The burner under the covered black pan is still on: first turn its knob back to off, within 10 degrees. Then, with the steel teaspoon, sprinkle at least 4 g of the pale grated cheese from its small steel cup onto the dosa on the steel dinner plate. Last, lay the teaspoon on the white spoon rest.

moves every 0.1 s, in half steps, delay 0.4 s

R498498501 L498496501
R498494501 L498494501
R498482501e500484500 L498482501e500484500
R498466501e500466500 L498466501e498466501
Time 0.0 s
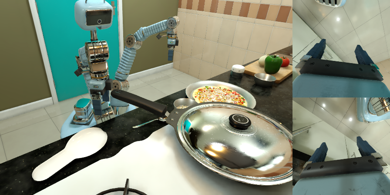C530 R459608419500600500510500600094e430585485 L544608581500600500510500600094e479589606

R497452499e500456500 L498452501e500456500
R498444501e501456495 L498444501e505458497
R498444501e501458495 L500444500e507458496
R498450501e502456499 L498450501e502456499
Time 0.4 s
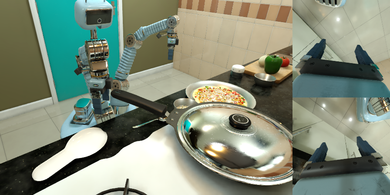C530 R459604419500600500510500600094e430582484 L544604581500600500510500600094e480586606

R498454501e501456502 L498454501e498456501
R498456501e501456502 L498456501e498456501
R498454501e500456500 L498456501e500456500
R498456501e498456501 L498456501e498456501
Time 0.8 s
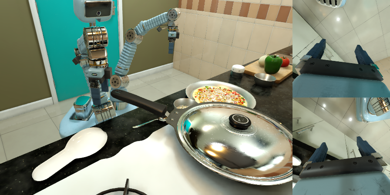C530 R459594419500600500510500600094e430572484 L544594581500600500510500600094e481577605

R498456501e498456501 L498456501e497456502
R498466501e499456505 L498464501e493456504
R498478501e499470505 L498478501e493470504
hold
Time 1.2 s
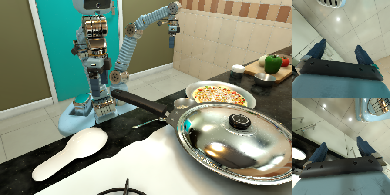C530 R459585419500600500510500600094e430563484 L544585581500600500510500600094e480568605

hold
hold
hold
hold
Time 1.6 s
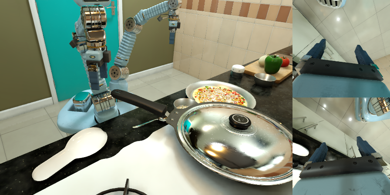C530 R459581419500600500510500600094e430557485 L544581581500600500510500600094e479561606

R495496484487492494496
R493496469475486489491
R490494464468482486500
R493492465467482487496
R493492465467482487500
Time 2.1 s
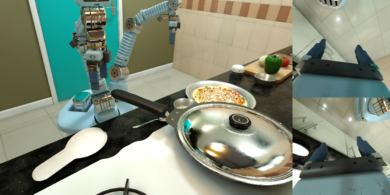C530 R459581419500600499509501600094e429557485 L544581581500600500510500600094e479562606

R493492465469482488496
R493492465469482488500
R493492465468482486495
R493492465466482486500
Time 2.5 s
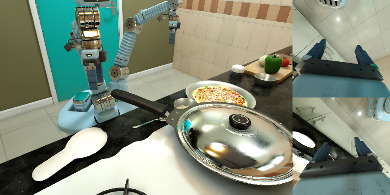C530 R458581411510597478498522597081e423558491 L544581581500600500510500600094e480562606

R494490466467482487496
R495490468468482486500
R492490467468482486496
R492490467468482486500
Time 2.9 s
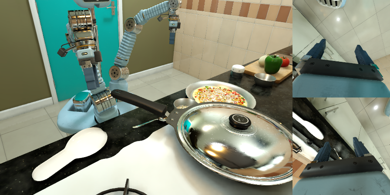C530 R457580403524587457487547587072e415561496 L544581581500600500510500600094e480562606

R492488467468482489496e457522507
R493488469468482489500e457524502
R493488469468482486500
R493490469468482486500
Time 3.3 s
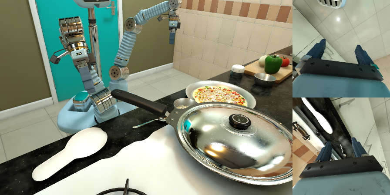C530 R456578397536575444482564575064e406565498 L544581581500600500510500600094e480562606

R493490469468482486500
R494488471468482486500
R494488471469482488497
R499490471469482488497
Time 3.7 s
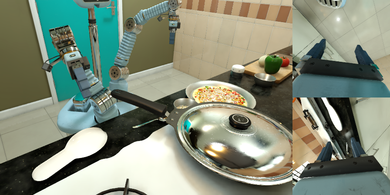C530 R455577390550557435480581555060e396571497 L544581581500600500510500600094e480562606

R504492467472482489500
R515496463475480489500
R527500460480478491500
R545506454487476494500
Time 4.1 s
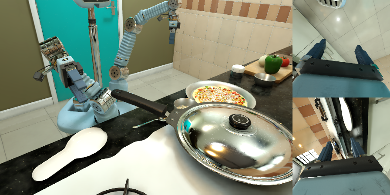C530 R454575384563537432481592533057e383580491 L544581581500600500510500600094e480562606

R557510452491476496500
R559512458496478498500
R549510466499484498500
R533504478500490500500
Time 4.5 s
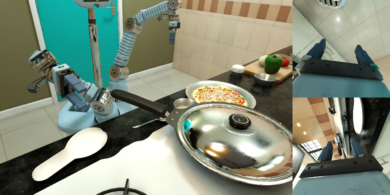C530 R459575374577521439484598514057e376590474 L544581581500600500510500600094e480562606

R517500490500494500500
hold
hold
hold
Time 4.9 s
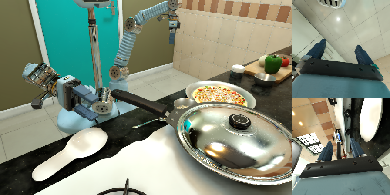C530 R470578366584519449483598510057e379594458 L544581581500600500510500600094e480562606

R499496503
hold
R499494503
R498494504
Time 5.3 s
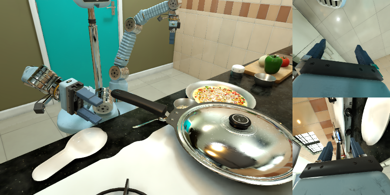C530 R470578366585519450483598510057e379595457 L544581581500600500510500600094e480562606

R498494504
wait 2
R530504480503490510500
R560512457508478521500
R580516447510474524500e593476402
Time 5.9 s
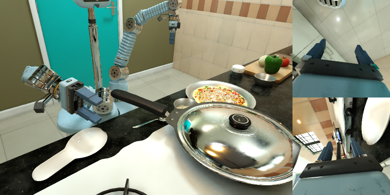C530 R470578366585519450483598510057e379595457 L544581581500600500510500600094e480562606

R575516450509476523500e599478412
R571516459506482517500
R565516465504488511500
R557516475
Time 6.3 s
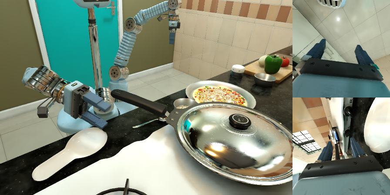C530 R482581357587533464469594512057e390592444 L544581581500600500510500599094e480562606

R548516483501498502500
R538516489
R528514492
R520512498
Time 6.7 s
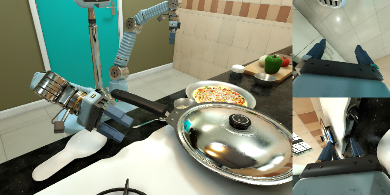C530 R494585351587540472462592512057e406591431 L544581581500600500510500600094e479562606

R511512503
R509510506
R511514507
R513516511501500502503
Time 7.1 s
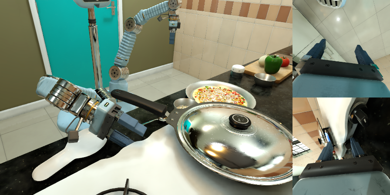C530 R501588349587540473461591512057e409592428 L544581581500600500510500600094e479562606

R517514513
R521508520
R522500522
R523494523
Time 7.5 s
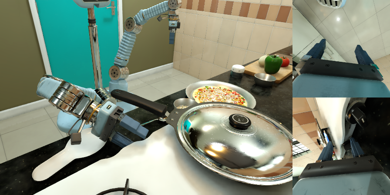C530 R501591348587541471461591512058e408592428 L544581581500600500510500600094e479561606

R524490521
R522484522502498496497
R520482518
R516482516501498495497
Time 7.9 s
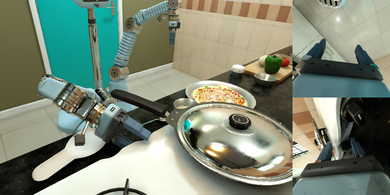C530 R503592350586542471460591512060e408591429 L544581581500600500510500600094e479562606

hold
hold
hold
hold
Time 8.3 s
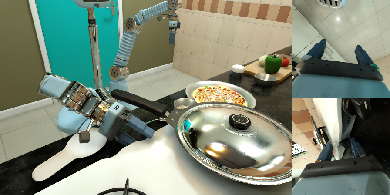C530 R505592351586543471459590512059e409590430 L544581581500600500510500600094e479562606

R495484508
R474484507
R446472511
R425466519504500495500
R417464525508506493500
R416462534513514490494
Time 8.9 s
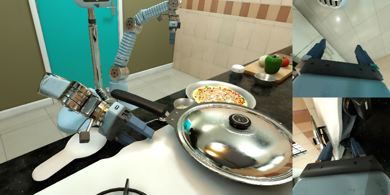C530 R504592352586542471460591511057e408590430 L544581581500600500510500600094e479562606

R414458543517520490500
R417458548521522488489
R423460554522524487500
R432460557523526484495
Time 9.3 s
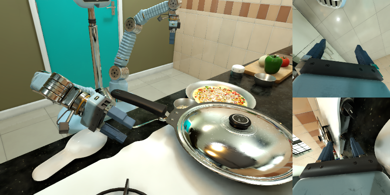C530 R488585357587539469465592518056e397590438 L544581581500600500510500599094e480561606

R443462560523528484500
R453464561524528486495
R465468563522528487500
R477470563522528487495
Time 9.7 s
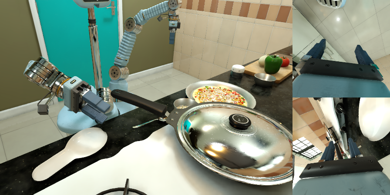C530 R472577367584536460478591536040e387586455 L544581581500600500510500600094e480562606

R489474560524528486500e513466595
R500478558524528486494
R511482554522528487500
R521486550522528487495
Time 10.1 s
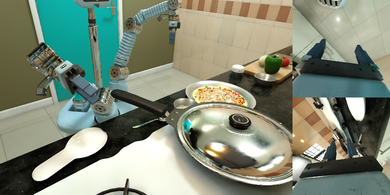C530 R464570381577535447500584555030e384581475 L544581581500600500510500600094e480562606

R530492545522528487500
R538496540522530487495
R543500532522530487500
R546504526521530488496
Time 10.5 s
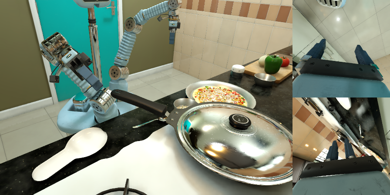C530 R467567391570537438518574565019e391574493 L544581581500600500510500600094e479561606

R549508519521528488500
R552512513522528487500
R552516506521530485500
R550518502521530488497
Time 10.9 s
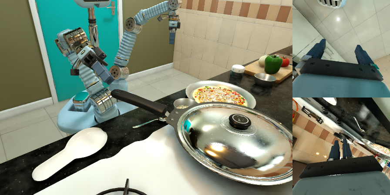C530 R477568398557541429542560569010e405567506 L544581581500600500510500600094e479561606

R547520497521530488500
R546520491521530488500
R541522487520532486500e596490505
R539522483520532486500
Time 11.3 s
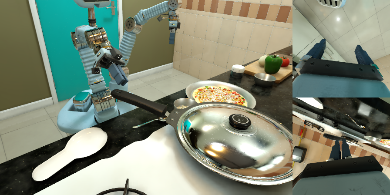C530 R487572399547546425559546566004e423562512 L544581581500600500510500600094e479561606

R534524482518532487500
R530522480519532489505
R526522477519532489505
R522522475518532487500
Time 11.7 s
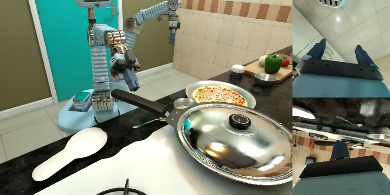C530 R496577397534554423577531556004e443559513 L544581581500600500510500600094e479561606

R515522475517532485500
R511520475516532488500
R505518474516532488500
R503516475516532488503
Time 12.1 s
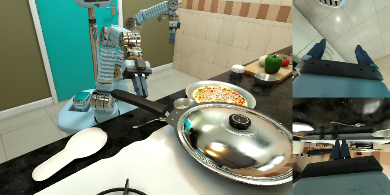C530 R502582392521561424590517539008e458560509 L544581581500600500510500600094e479561606

R503512477513526490503
R502510485509520492495e515502470
R499504491506512494500e497498479
R498500497502506496500e492496486
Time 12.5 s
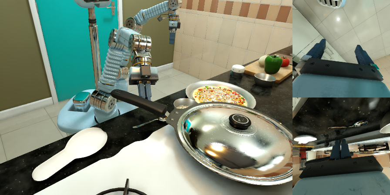C530 R504587386510569428598505518011e470561502 L544581581500600500510500600094e479561606

R499498498502502499500
hold
hold
hold
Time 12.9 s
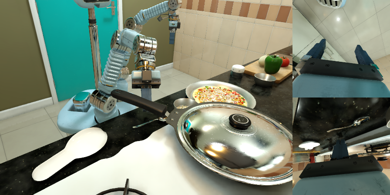C530 R504588384505572431600500508002e471561497 L544581581500600500510500600094e479562606

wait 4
R497498499
hold
hold
hold
R502520485e491496485
R507542473e483492468
R505552474e481492469
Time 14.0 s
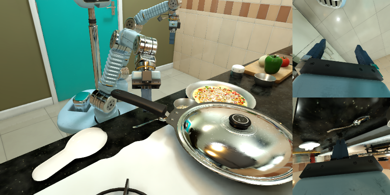C530 R504588384505572431600500508002e471561497 L544581581500600500510500600094e479562606

R503544486e491496485
R497528507502498499500
R490514522504494500500
R488502535510486501500
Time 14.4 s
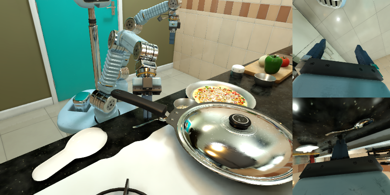C530 R505597379505572431600501508002e468560492 L544581581500600500510500600094e479561606

R490500541515478502500
R495500543518472503500
R500496539518472503505
R501480525514480503500
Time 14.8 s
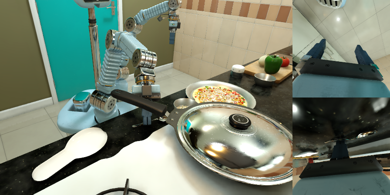C530 R504600384509575435599500515002e464559493 L544581581500600500510500600094e479561606

R497464511509490504516
R492462510508490505500
R487466517510486505518
R486468523512482504500
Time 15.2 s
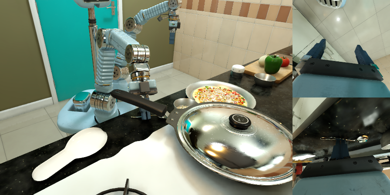C530 R504599390517582445595500530004e455557492 L544581581500600500510500600094e479561606

R487470522515480505511
R488476519512484504500
R490482515509488504500
R495486510
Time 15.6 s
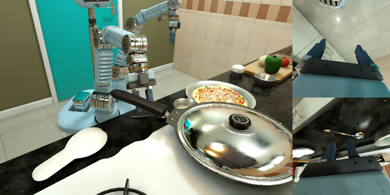C530 R502592393519586453592501539036e451556489 L544581581500600500510500600094e479561606

R496492505504496502500
hold
R498496501
R498496501
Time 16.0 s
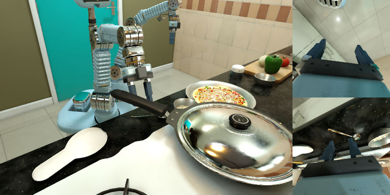C530 R501589396521589461588500547045e449556486 L544581581500600500510500600094e479561606

hold
hold
R499508494499484498500
R500518488499470498500
R501528486499466498500
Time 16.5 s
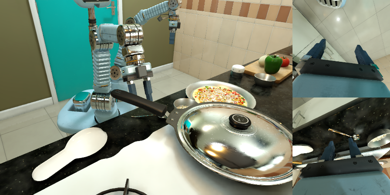C530 R501588397521590462588500548045e449556485 L544581581500600500510500600094e479561606

R500532488497470499496
R499536494497480499500
R498538497499488498500
R497530499e503500505
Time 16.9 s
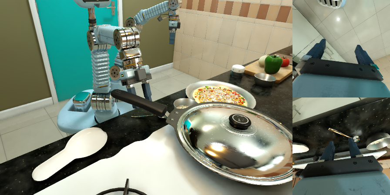C530 R501593394528590466577500564044e446556483 L544581581500600500510500600094e479561606

R498520501
R498510501
R498502501
R498502501500500500460
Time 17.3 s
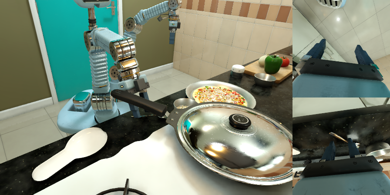C530 R501600393532589468571500570041e444556482 L544581581500600500510500600094e479561606

hold
hold
hold
hold
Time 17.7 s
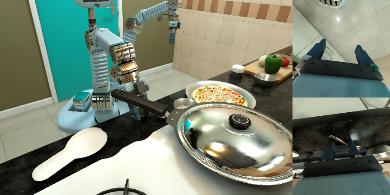C530 R501601394532589467572500570037e444556483 L544581581500600500510500600094e479561606

hold
hold
hold
R497502499501500502519
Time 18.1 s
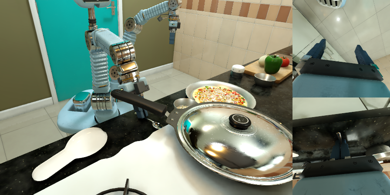C530 R501601394532589467572500570007e444556483 L544581581500600500510500600094e479561606

hold
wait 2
R502502503503508501507
R503500501507522503500
R502498499509532504508
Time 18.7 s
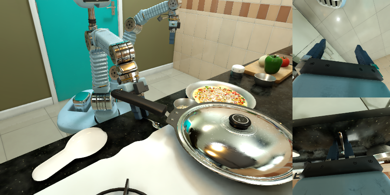C530 R500601393531589467572501570025e444556483 L544581581500600500510500599094e479561606

R501494497509536506500
R496492498509536506505
R497492499509536504500
R497496499509536504504
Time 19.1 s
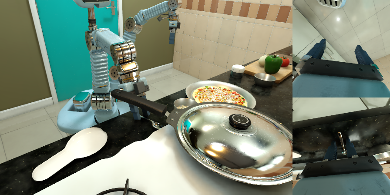C530 R501601393525591467580500560039e447556482 L544581581500600500510500600094e479562606

R497498499509536504500
R497498499511536503503
R496498498511534503500e515506475
R496502498508530502500
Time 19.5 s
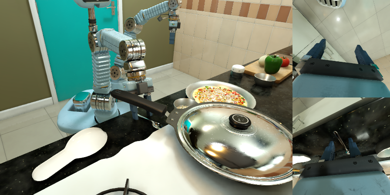C530 R501600393515593468591500541048e450557478 L544581581500600500510500600094e479562606

R498508501505520501500
R498508501503512501500
hold
R498502501502500499460
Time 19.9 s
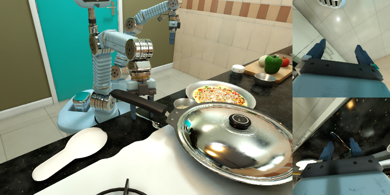C530 R501601392505596472599500516051e453558473 L544581581500600500510500600094e479561606

R498502501502498499460
R500502500500500500460
R503502501500500500466
hold
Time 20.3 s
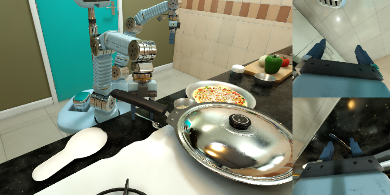C530 R501602392502596474600500508051e453558472 L544581581500600500510500600094e479561606

hold
hold
hold
R496486505498496504500
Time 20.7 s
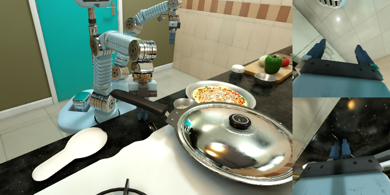C530 R501602393502597474600500509002e453558472 L544581581500600500510500600094e479561606

R497470511497492507500
R500464512491484512500
R502472508488480519500
R505480504487476524500
R505482501487474524500
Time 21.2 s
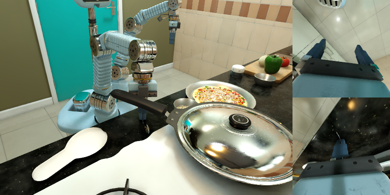C530 R501600393501596474599502510002e454558472 L544581581500600500510500600094e479561606

R505484501487472524500
R507482500485472525500e513500513
R507482500485472525500
R507482500485472525500
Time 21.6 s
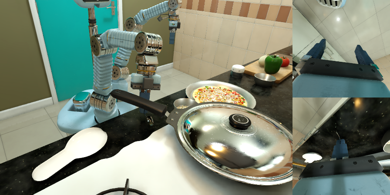C530 R502596394492594466596517524002e455558473 L544581581500600500510500600094e479561606

R508482502485472525500
R508482502485474525500
R507482500485474525500
R507482500485472525500
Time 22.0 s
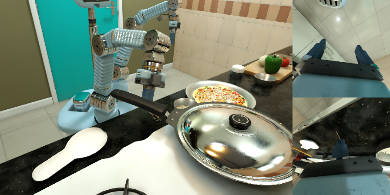C530 R504592394483586453582539541002e457558475 L544581581500600500510500600094e479561606

R510482501485472525500
R510482501487474524500
R510482501487474524500
R510480501485472525500
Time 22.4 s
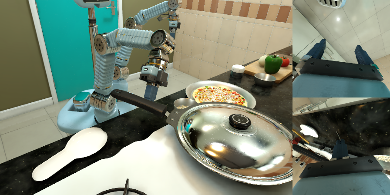C530 R505589394478578442567556550002e458558479 L544581581500600500510500600094e479561606

R510480501485472525500
R510480501487474524500
R511480503487474524500
R513482502485472525500
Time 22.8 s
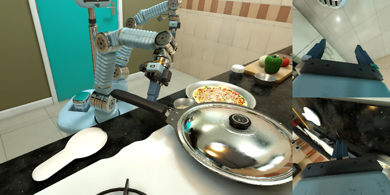C530 R508586394477568430544571555002e458557483 L544581581500600500510500600094e479561606

R513482502485472525500
R513480502485472525500
R511480503487474524500
R513482502487474524500
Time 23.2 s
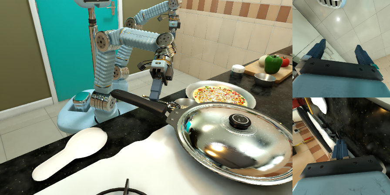C530 R511583394480557420520582553002e456557487 L544581581500600500510500600094e479561606

R513482502485472525500
R514482503485472525500
R514480503485472525500
R514482503487474524500
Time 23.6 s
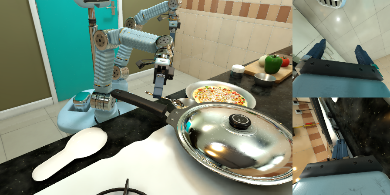C530 R514579394488544411490589545002e454557491 L544581581500600500510500600094e479561606

R514482503487474524500
R514482503487472524500
R515482505487472524500
R515482505485472525500
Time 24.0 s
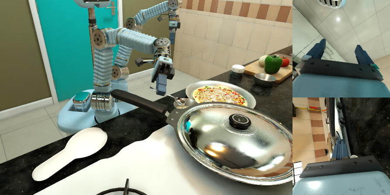C530 R517576395500533406466589531002e450556494 L544581581500600500510500600094e479561606

R515482505485474525500
R515482505487474524500
R515482505487472524500
R515484505486472523500e485502509
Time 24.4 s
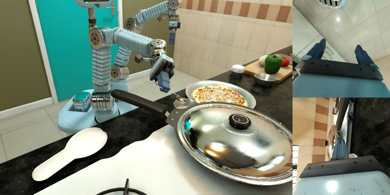C530 R520573395512526404448584517002e446556496 L544581581500600500510500600094e479561606

R512486504486478520500
R509488504490484515500
R504492502495488510500
R501496502
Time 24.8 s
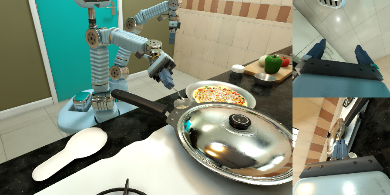C530 R524570396526520406432573497002e442556497 L544581581500600500510500600094e479562606

R498496501498498501500
hold
R498496501500500500500
hold
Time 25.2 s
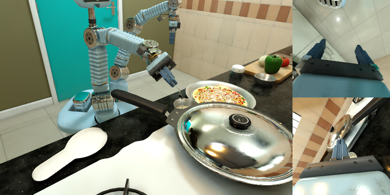C530 R525568397534518408426565485002e440557498 L544581581500600500510500600094e479562606

hold
R495524496
R490548492501500497500
R489554493
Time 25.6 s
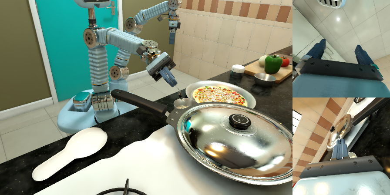C530 R526568397535517408426565484002e440557498 L544581581500600500510500600094e479562606

R491548496502500496500
R493538497502500496500
R495530499503500493500
R497522499506500487500
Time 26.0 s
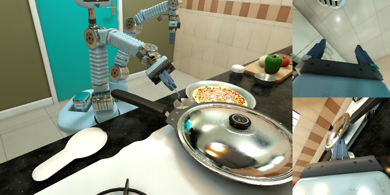C530 R525575396535517408426566484002e442557500 L544581581500600500510500600094e479562606

R500518500510500478500e501498495
R505520501511500472500e498498489
R508522502511500472500
R512520504510500478500
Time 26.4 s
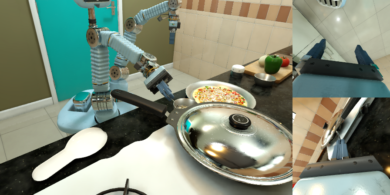C530 R524583396536517408429569485002e443557500 L544581581500600500510500600094e479562606

R513514506508500486500
R519508508
R520502506503498501500
R518502506505498492500
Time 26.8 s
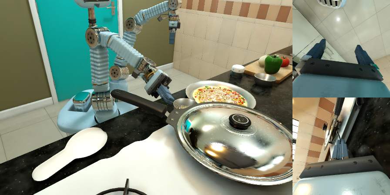C530 R525586396539515409445583490002e442556497 L544581581500600500510500600094e479562606

R509502504508500481500
R504500502511500475500
R500496500512500469500
R496496498513500467500
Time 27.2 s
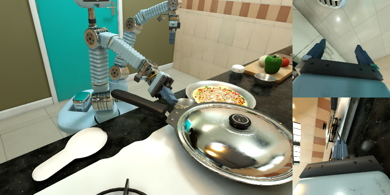C530 R529587397540515410450587493002e443556494 L544581581500600500510500600094e479562606

R493498500511500468500
R489498497511500468500
R486500497512500465500e485500490
R488500500513500464500e485500490
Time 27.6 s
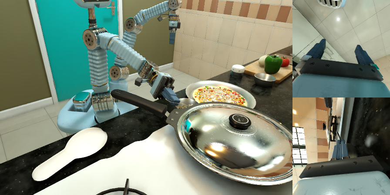C530 R530588397543514411468595500002e440556491 L544581581500600500510500600094e479562606

R494500506513500464500e487502487
R516494518510500473500e499502482
R540490532504500484500e513500478
R561486540501500497500
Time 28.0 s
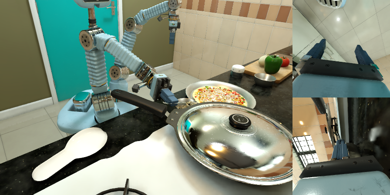C530 R528588397546510412495599509002e437556489 L544581581500600500510500600094e479561606

R569484540497500507500
R570482539496500512500
R567482537494500518500
R556482531490498522500
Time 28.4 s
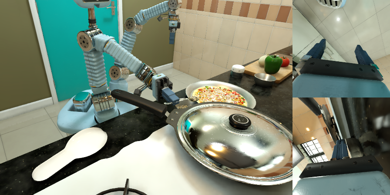C530 R534588401547508412508599513002e438556485 L544581581500600500510500600094e479562606

R546482526489498525500
R534480522488500531500
R526478517487500533500
R522478513487500536500
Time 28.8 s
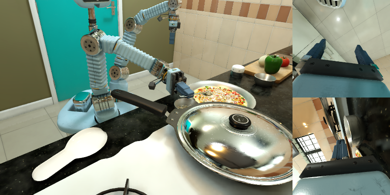C530 R548585409546510412497599510002e445558472 L544581581500600500510500600094e479562606

R520480514485500537500e541538424
R523482514485500537500e549538438
R525482515485498537500e555534455
R529482517485498537500
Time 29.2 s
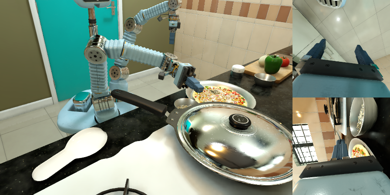C530 R556581413543514411471596501002e451563456 L544581581500600500510500600094e479562606

R533482520485500537500
R536482521485500537500
R538482521485500537500
R536482521485500537500
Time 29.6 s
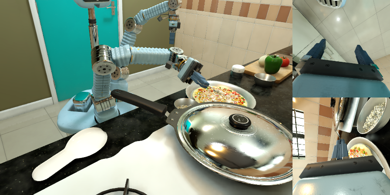C530 R561578416540516410449586493002e462570446 L544581581500600500510500600094e479562606

R536482521485500537500
R533482520486498534500
R533482520486498534500
R532482518488500531500
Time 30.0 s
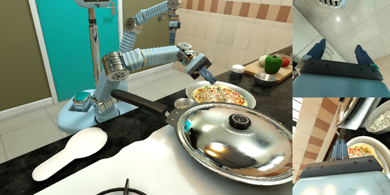C530 R569575420535518408428568486002e475575445 L544581581500600500510500600094e479561606

R524482516489500525500
R491482501e503500501
R454478481501500497500e455482480
R421476461505500485500e414464473
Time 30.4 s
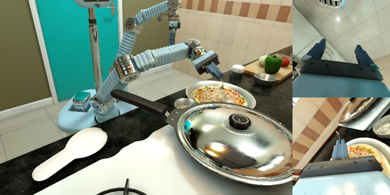C530 R576572424531518407413546480002e487578450 L544581581500600500510500600094e479561606

R404476457508500481500e386452485
R398480454508500481500e371446507
R398482452508500481500e361436549
R402492449507500484500
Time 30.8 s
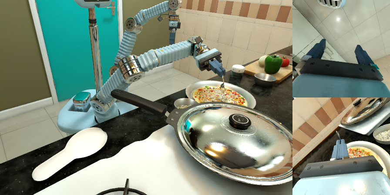C530 R570568421530517406412542479002e479575448 L544581581500600500510500600094e479561606

R404500448508500486500
R404506446508500486500
R405506443507500484500
R417506447506502487500
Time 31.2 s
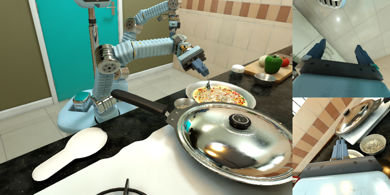C530 R552565412533517407418553480002e451562459 L544581581500600500510500600094e479561606

R436504459504502491500
R461502477
R478500487501500497500
R491498496
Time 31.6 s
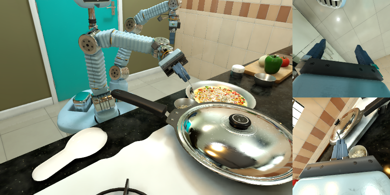C530 R531568400535517408424563483002e436556484 L544581581500600500510500600094e479562606

R496498498
hold
hold
R498496501
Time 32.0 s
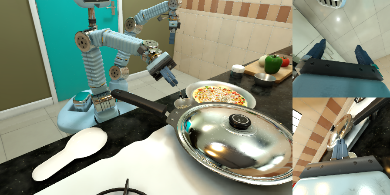C530 R526568397535517408426565484002e434557487 L544581581500600500510500600094e479562606

R492508498502508496500
R480526494504522491500
R475538489503526486500
R479538492502522487500
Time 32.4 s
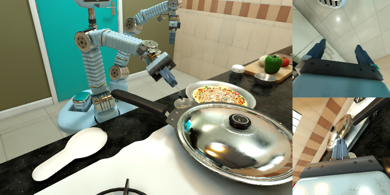C530 R526568397535517408426565484002e434557487 L544581581500600500510500600094e479562606

R486534497502514492500
R493530500501506495500
R500526500501502495500
R507524500501500495500
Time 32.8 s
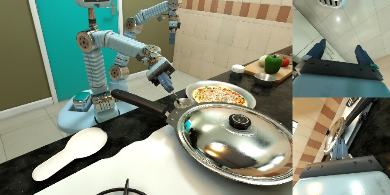C530 R522575395522517404429571496002e437556485 L544581581500600500510500600094e479562606

R513522502502500492500
R514520503503500489500
R514520503503500486500
R514520503504500479500
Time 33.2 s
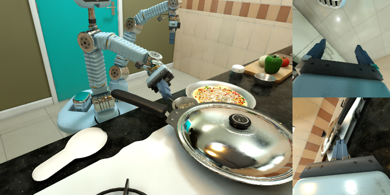C530 R522582395520517404432574499002e438556483 L544581581500600500510500600094e479561606

R516518504505500481500
R521510504504498491500
R521504504504498495500
R518502503504500491500
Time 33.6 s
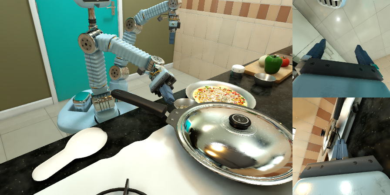C530 R525585395522515404442581500002e440556480 L544581581500600500510500600094e479561606

R511502503506500482500
R505500501505500474500
R498498501505500466500
R496498500505500466500
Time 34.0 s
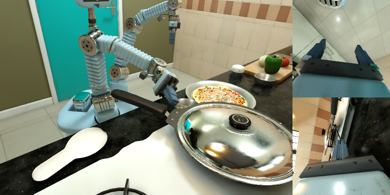C530 R529587396523516404449586502002e442557476 L544581581500600500510500600094e479562606

R491498501507498465500
R488498500507500465500
R487498501506500464500
R484504500505500462500
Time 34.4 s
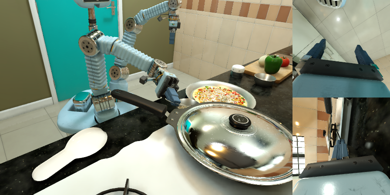C530 R530588396527514405469595505002e441557476 L544581581500600500510500600094e479562606

R486504511506500464500
R498498527506500468500e496498512
R512492547504500476500e501500506
R523490561e505500497
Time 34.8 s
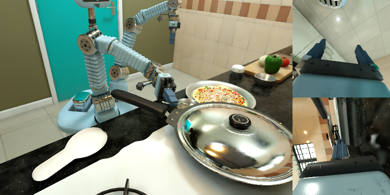C530 R528588396530510405494599509002e439557479 L544581581500600500510500600094e479562606

R529488571500500500500e510502489
R531486579500500507500
R532484581497500511500
R534484575496500516500
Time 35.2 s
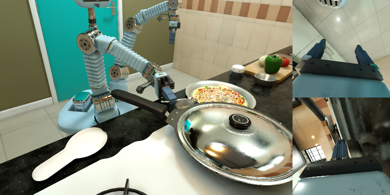C530 R530588407532508406511599512002e438557480 L544581581500600500510500600094e479561606

R533484566495500519500
R530484554496500524500
R525480538494500529500
R522480524493500535500
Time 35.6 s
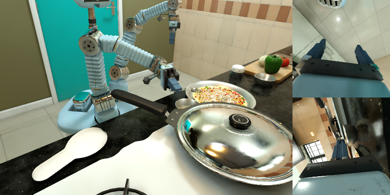C530 R537585421531509405503599511002e442557475 L544581581500600500510500600094e479562606

R521480515492500537500e563540415
R521480511492500540500
R522482510492500540500e555524471
R526480512492500540500e551514495
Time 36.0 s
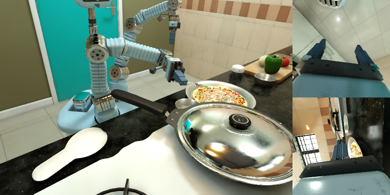C530 R543582430529512405483598508002e451562459 L544581581500600500510500600094e479562606

R530480515493500539500e550512505
R534482514492500537500e551510511
R536484513490500538500e551510516
R537482515492498540500e550508521
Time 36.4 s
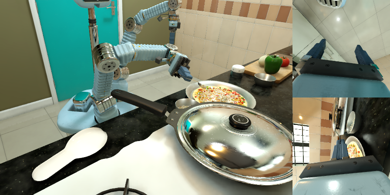C530 R548579432525516404455589503002e463567451 L544581581500600500510500600094e479561606

R535482516493498539500e549508527
R535482516493500539500e547508532
R537482515492500537500e546508538
R538482517492498540500e545508540
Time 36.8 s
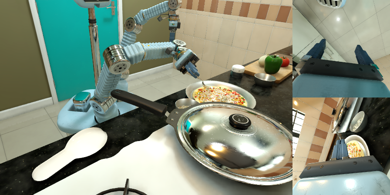C530 R556576435520518404432573499002e473569454 L544581581500600500510500600094e479561606

R535482516492498537500e540508539
R532482514494498529500e536508537
R511482496496498516500e510500517
R484480465499496503500
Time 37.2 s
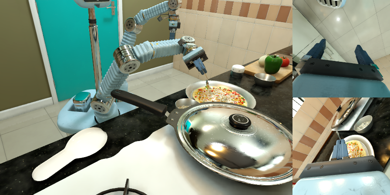C530 R565572438514518403412547496002e483571461 L544581581500600500510500600094e479562606

R458478434501494490500
R443478417504492484500
R436480413505492481500
R430482414506490480500
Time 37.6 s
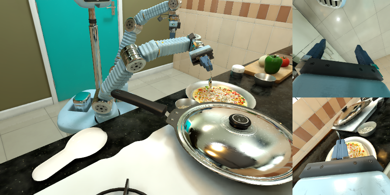C530 R566570437514518402408538494002e484570465 L544581581500600500510500600094e479561606

R426488421505490481500
R420494425506492482500
R413502429507492484500
R411506434505490485500
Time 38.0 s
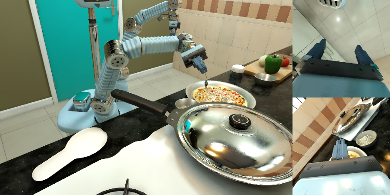C530 R554566419522518404414550490002e463564459 L544581581500600500510500600094e479561606

R417508443503492486500
R433508454504494491500
R454504470503496493500
R473500482502498496500 L498498501
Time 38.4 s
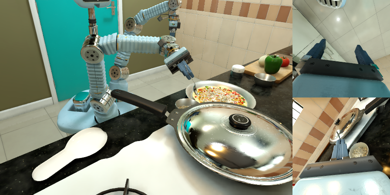C530 R537567404530518406421560486002e439560464 L544581581500600500510500600094e479561606

R485498490
hold
hold
hold
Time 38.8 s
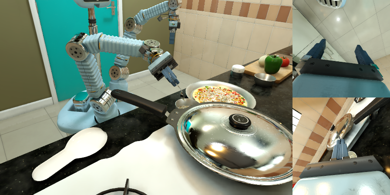C530 R526568397534518408425565485002e428560468 L544581581500600500510500600094e479562606

R491516494502486492500
R485534486506472487500
R480542486506472487500
R486536492505482490500
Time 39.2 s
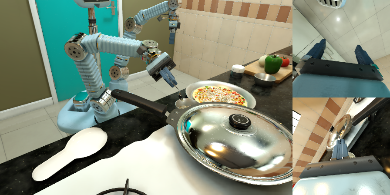C530 R526569396535518408426565484002e427560468 L544581581500600500510500599094e479561606

R493532497503490493500
R497528499502496496500
R502524503504500495500
R507522508505500492500
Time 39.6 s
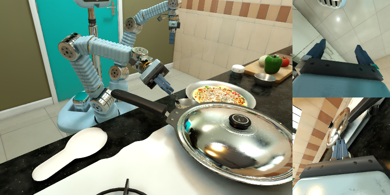C530 R523576394550517415434571476002e419561472 L544581581500600500510500600094e479561606

R510522508505500490500
R511522507507500489500
R511520507510500482500
R513520511512500481500
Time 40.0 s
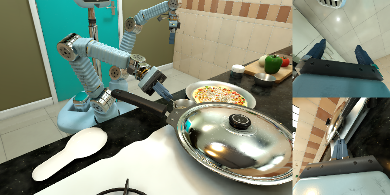C530 R524583395553517417438575477002e418562471 L544581581500600500510500600094e479561606

R518514510510500489500
R521508511
R519502512502500499500
R513500511504500495500
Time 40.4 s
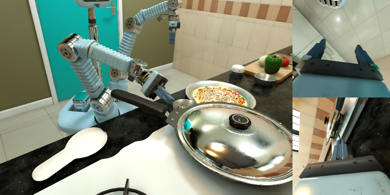C530 R526586396554515417448584481002e420562469 L544581581500600500510500600094e479561606

R509502506511498487500
R504502502514498477500
R498500501517500471500
R493498500516500469500
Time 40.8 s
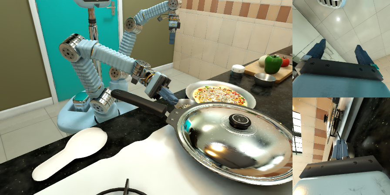C530 R530587398555516418453587485002e422561468 L544581581500600500510500600094e479562606

R492498498516500469500
R491498496516500469500
R490500495518500468500
R489502493520500467500
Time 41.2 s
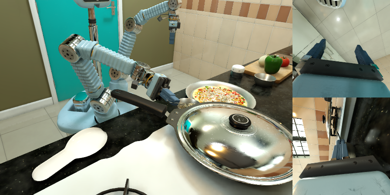C530 R530588398558514420469595494002e421562467 L544581581500600500510500600094e479561606

R501500495518500468500
R518494503516500472500
R538490521510500482500
R552486539
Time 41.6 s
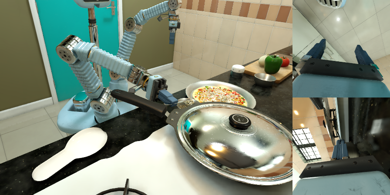C530 R528589396561510422495599509002e418563466 L544581581500600500510500600094e479561606

R559484551498500504500
R562482556493500511500
R557482556489500516500
R551482549488500519500
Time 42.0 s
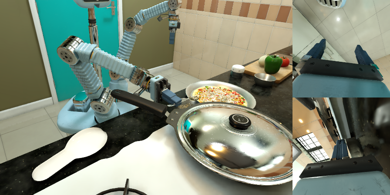C530 R536588400562508422505599515002e423563463 L544581581500600500510500600094e479561606

R543480540486500523500
R535480530484500528500
R526480524482500532500
R520480518480500533500
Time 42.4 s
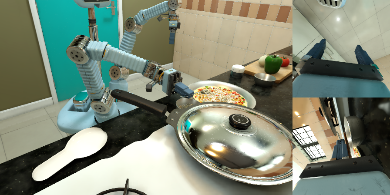C530 R548585411561510421495600508002e434561461 L544581581500600500510500600094e479561606

R519478516478500534500
R522480517478500534500
R526480519480498533500
R527482521481498535500
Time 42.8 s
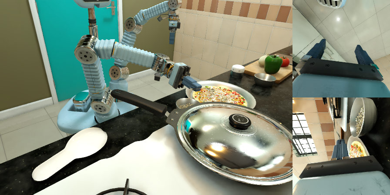C530 R554581416558513420473596497002e441561461 L544581581500600500510500600094e479561606

R530482522479500536500
R533482524478500534500
R533482524478500534500
R533480524478500534500
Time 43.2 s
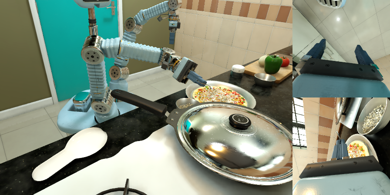C530 R560577420554517418447583482002e448561460 L544581581500600500510500600094e479561606

R533482524480500533500
R533482524480500533500
R532482523480500533500
R530482522481500530500
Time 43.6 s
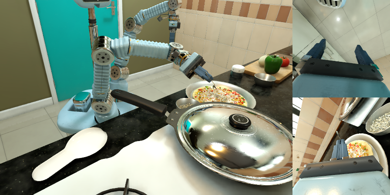C530 R567575424550518415430566472002e458562461 L544581581500600500510500600094e479561606

R517482513486500523500
R498480501492502510500
R462478472500504496500
R431476448506506487500
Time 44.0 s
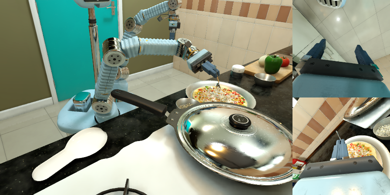C530 R575572429545518413416541465002e469564463 L544581581500600500510500600094e479561606

R410476435510508485500
R406476437511510484500
R400478446512512488500
R395480458511512496500
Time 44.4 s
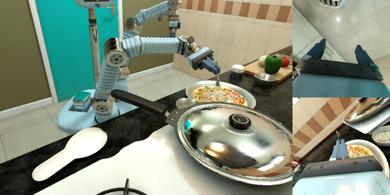C530 R568568424544517412416543467002e464563462 L544581581500600500510500600094e479561606

R392482472513512502500
R385484480514514503500
R383486484513514506500
R382488487514514508500
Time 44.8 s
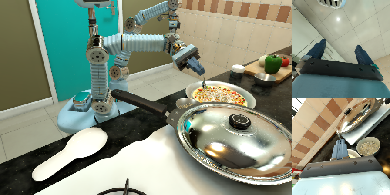C530 R548564413539520410418551476002e446561461 L544581581500600500510500600094e479561606

R382492487517514509500
R382496482517514509500
R384500479519516508500
R384502474519516505500
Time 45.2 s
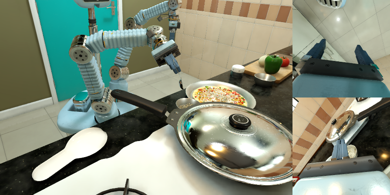C530 R524562410530530409414550489002e429562462 L544581581500600500510500600094e479561606

R387506472520516502500
R389512467521516499500
R394518459524516497500
R399522453525514494500
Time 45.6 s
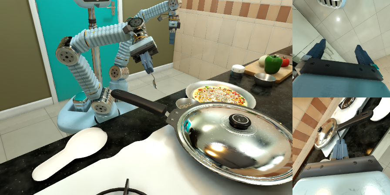C530 R500562406519543412412547504002e414565465 L544581581500600500510500600094e479561606

R404526446526514489500
R413530441526514485500
R422534433526514482500
R432534426526512477500
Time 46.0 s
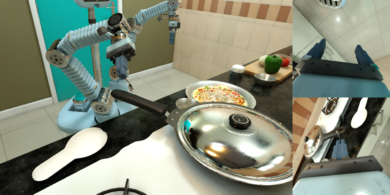C530 R478566397511557418414546521002e404569467 L544581581500600500510500600094e479562606

R444534422524510474500
R453532418522510470500
R464528417521508469500
R472524414519508465500e503524447
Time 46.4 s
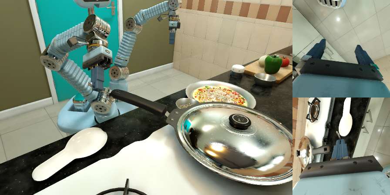C530 R462574384512570429423552538002e398573465 L544581581500600500510500600094e479562606

R477520411516506465500e505528439
R482516413513506464500e510530435
R487510421511504468500
R492506437510504473500
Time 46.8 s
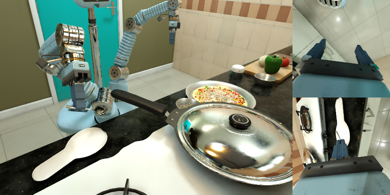C530 R453581366525576440438560551002e398577457 L544581581500600500510500600094e479562606

R494500464504502484500
R498496489
hold
hold
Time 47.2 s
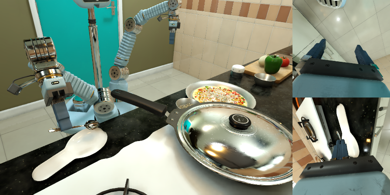C530 R450584350540574446455567559002e400583444 L544581581500600500510500600094e479562606

hold
hold
hold
R499494503
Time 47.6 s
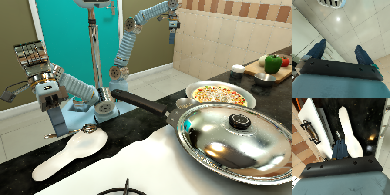C530 R450584348542573446457568559002e400583443 L544581581500600500510500600094e479562606

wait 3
R507518496
R511538491
R511544491
R506536494
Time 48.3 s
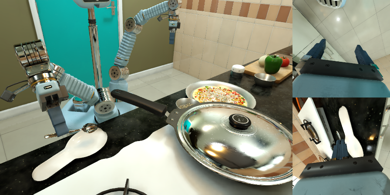C530 R450584348542573446457568559002e401583443 L544581581500600500510500600094e480562606

R503522498
R500512500
R499504503
R497500502500500500512
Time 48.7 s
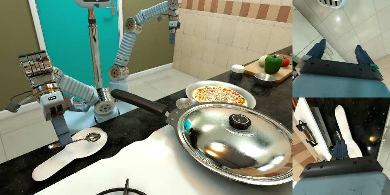C530 R452593346542573446457568559002e398586443 L544581581500600500510500599094e480562606

hold
hold
hold
hold
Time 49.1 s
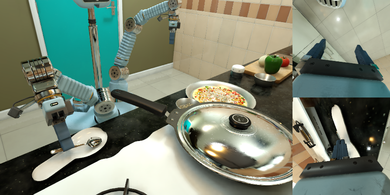C530 R453595346542573446457568559008e397586443 L544581581500600500510500600094e480562606

hold
R498496504
R493486511
R485474518
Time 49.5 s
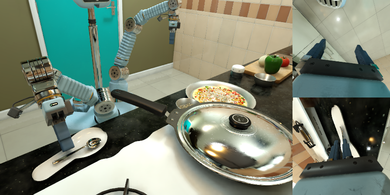C530 R452595346542573446457568559014e397586443 L544581581500600500510500600094e480562606

R481462526
R476458531500500500523
R474452534
R472450535500500500540
R474452534500500500538
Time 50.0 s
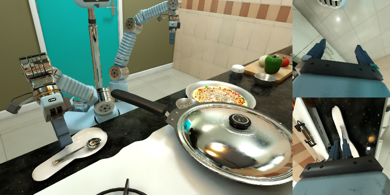C530 R450591349542573446457568559014e396585445 L544581581500600500510500600094e480562606

R476456531500500500540
R481464526500500500528
R485472518500500500517
R489482513
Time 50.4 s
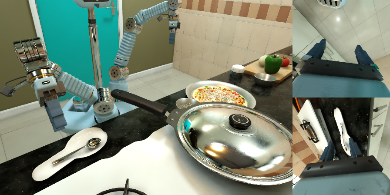C530 R445582356542573446457568559062e395583450 L544581581500600500510500600094e480562606

R495490508
R498494504
hold
hold
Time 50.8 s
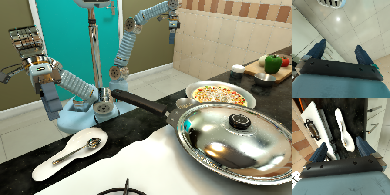C530 R442576360542573446457568559094e396581452 L544581581500600500510500600094e480562606

hold
hold
hold
hold
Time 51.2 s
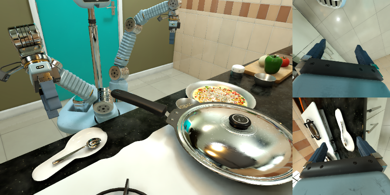C530 R442576360542573446457568559094e396581452 L544581581500600500510500600094e480562606

hold
hold
hold
hold
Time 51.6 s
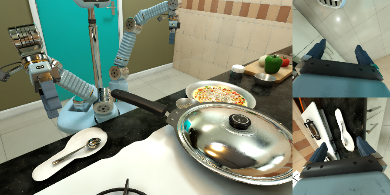C530 R442576360542573446457568559094e396581452 L544581581500600500510500600094e480562606

hold
hold
hold
hold
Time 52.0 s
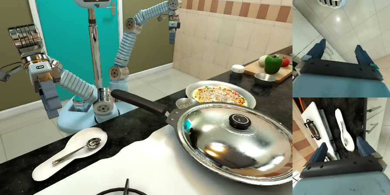C530 R442576360542573446457568559094e396581452 L544581581500600500510500600094e480562606

done
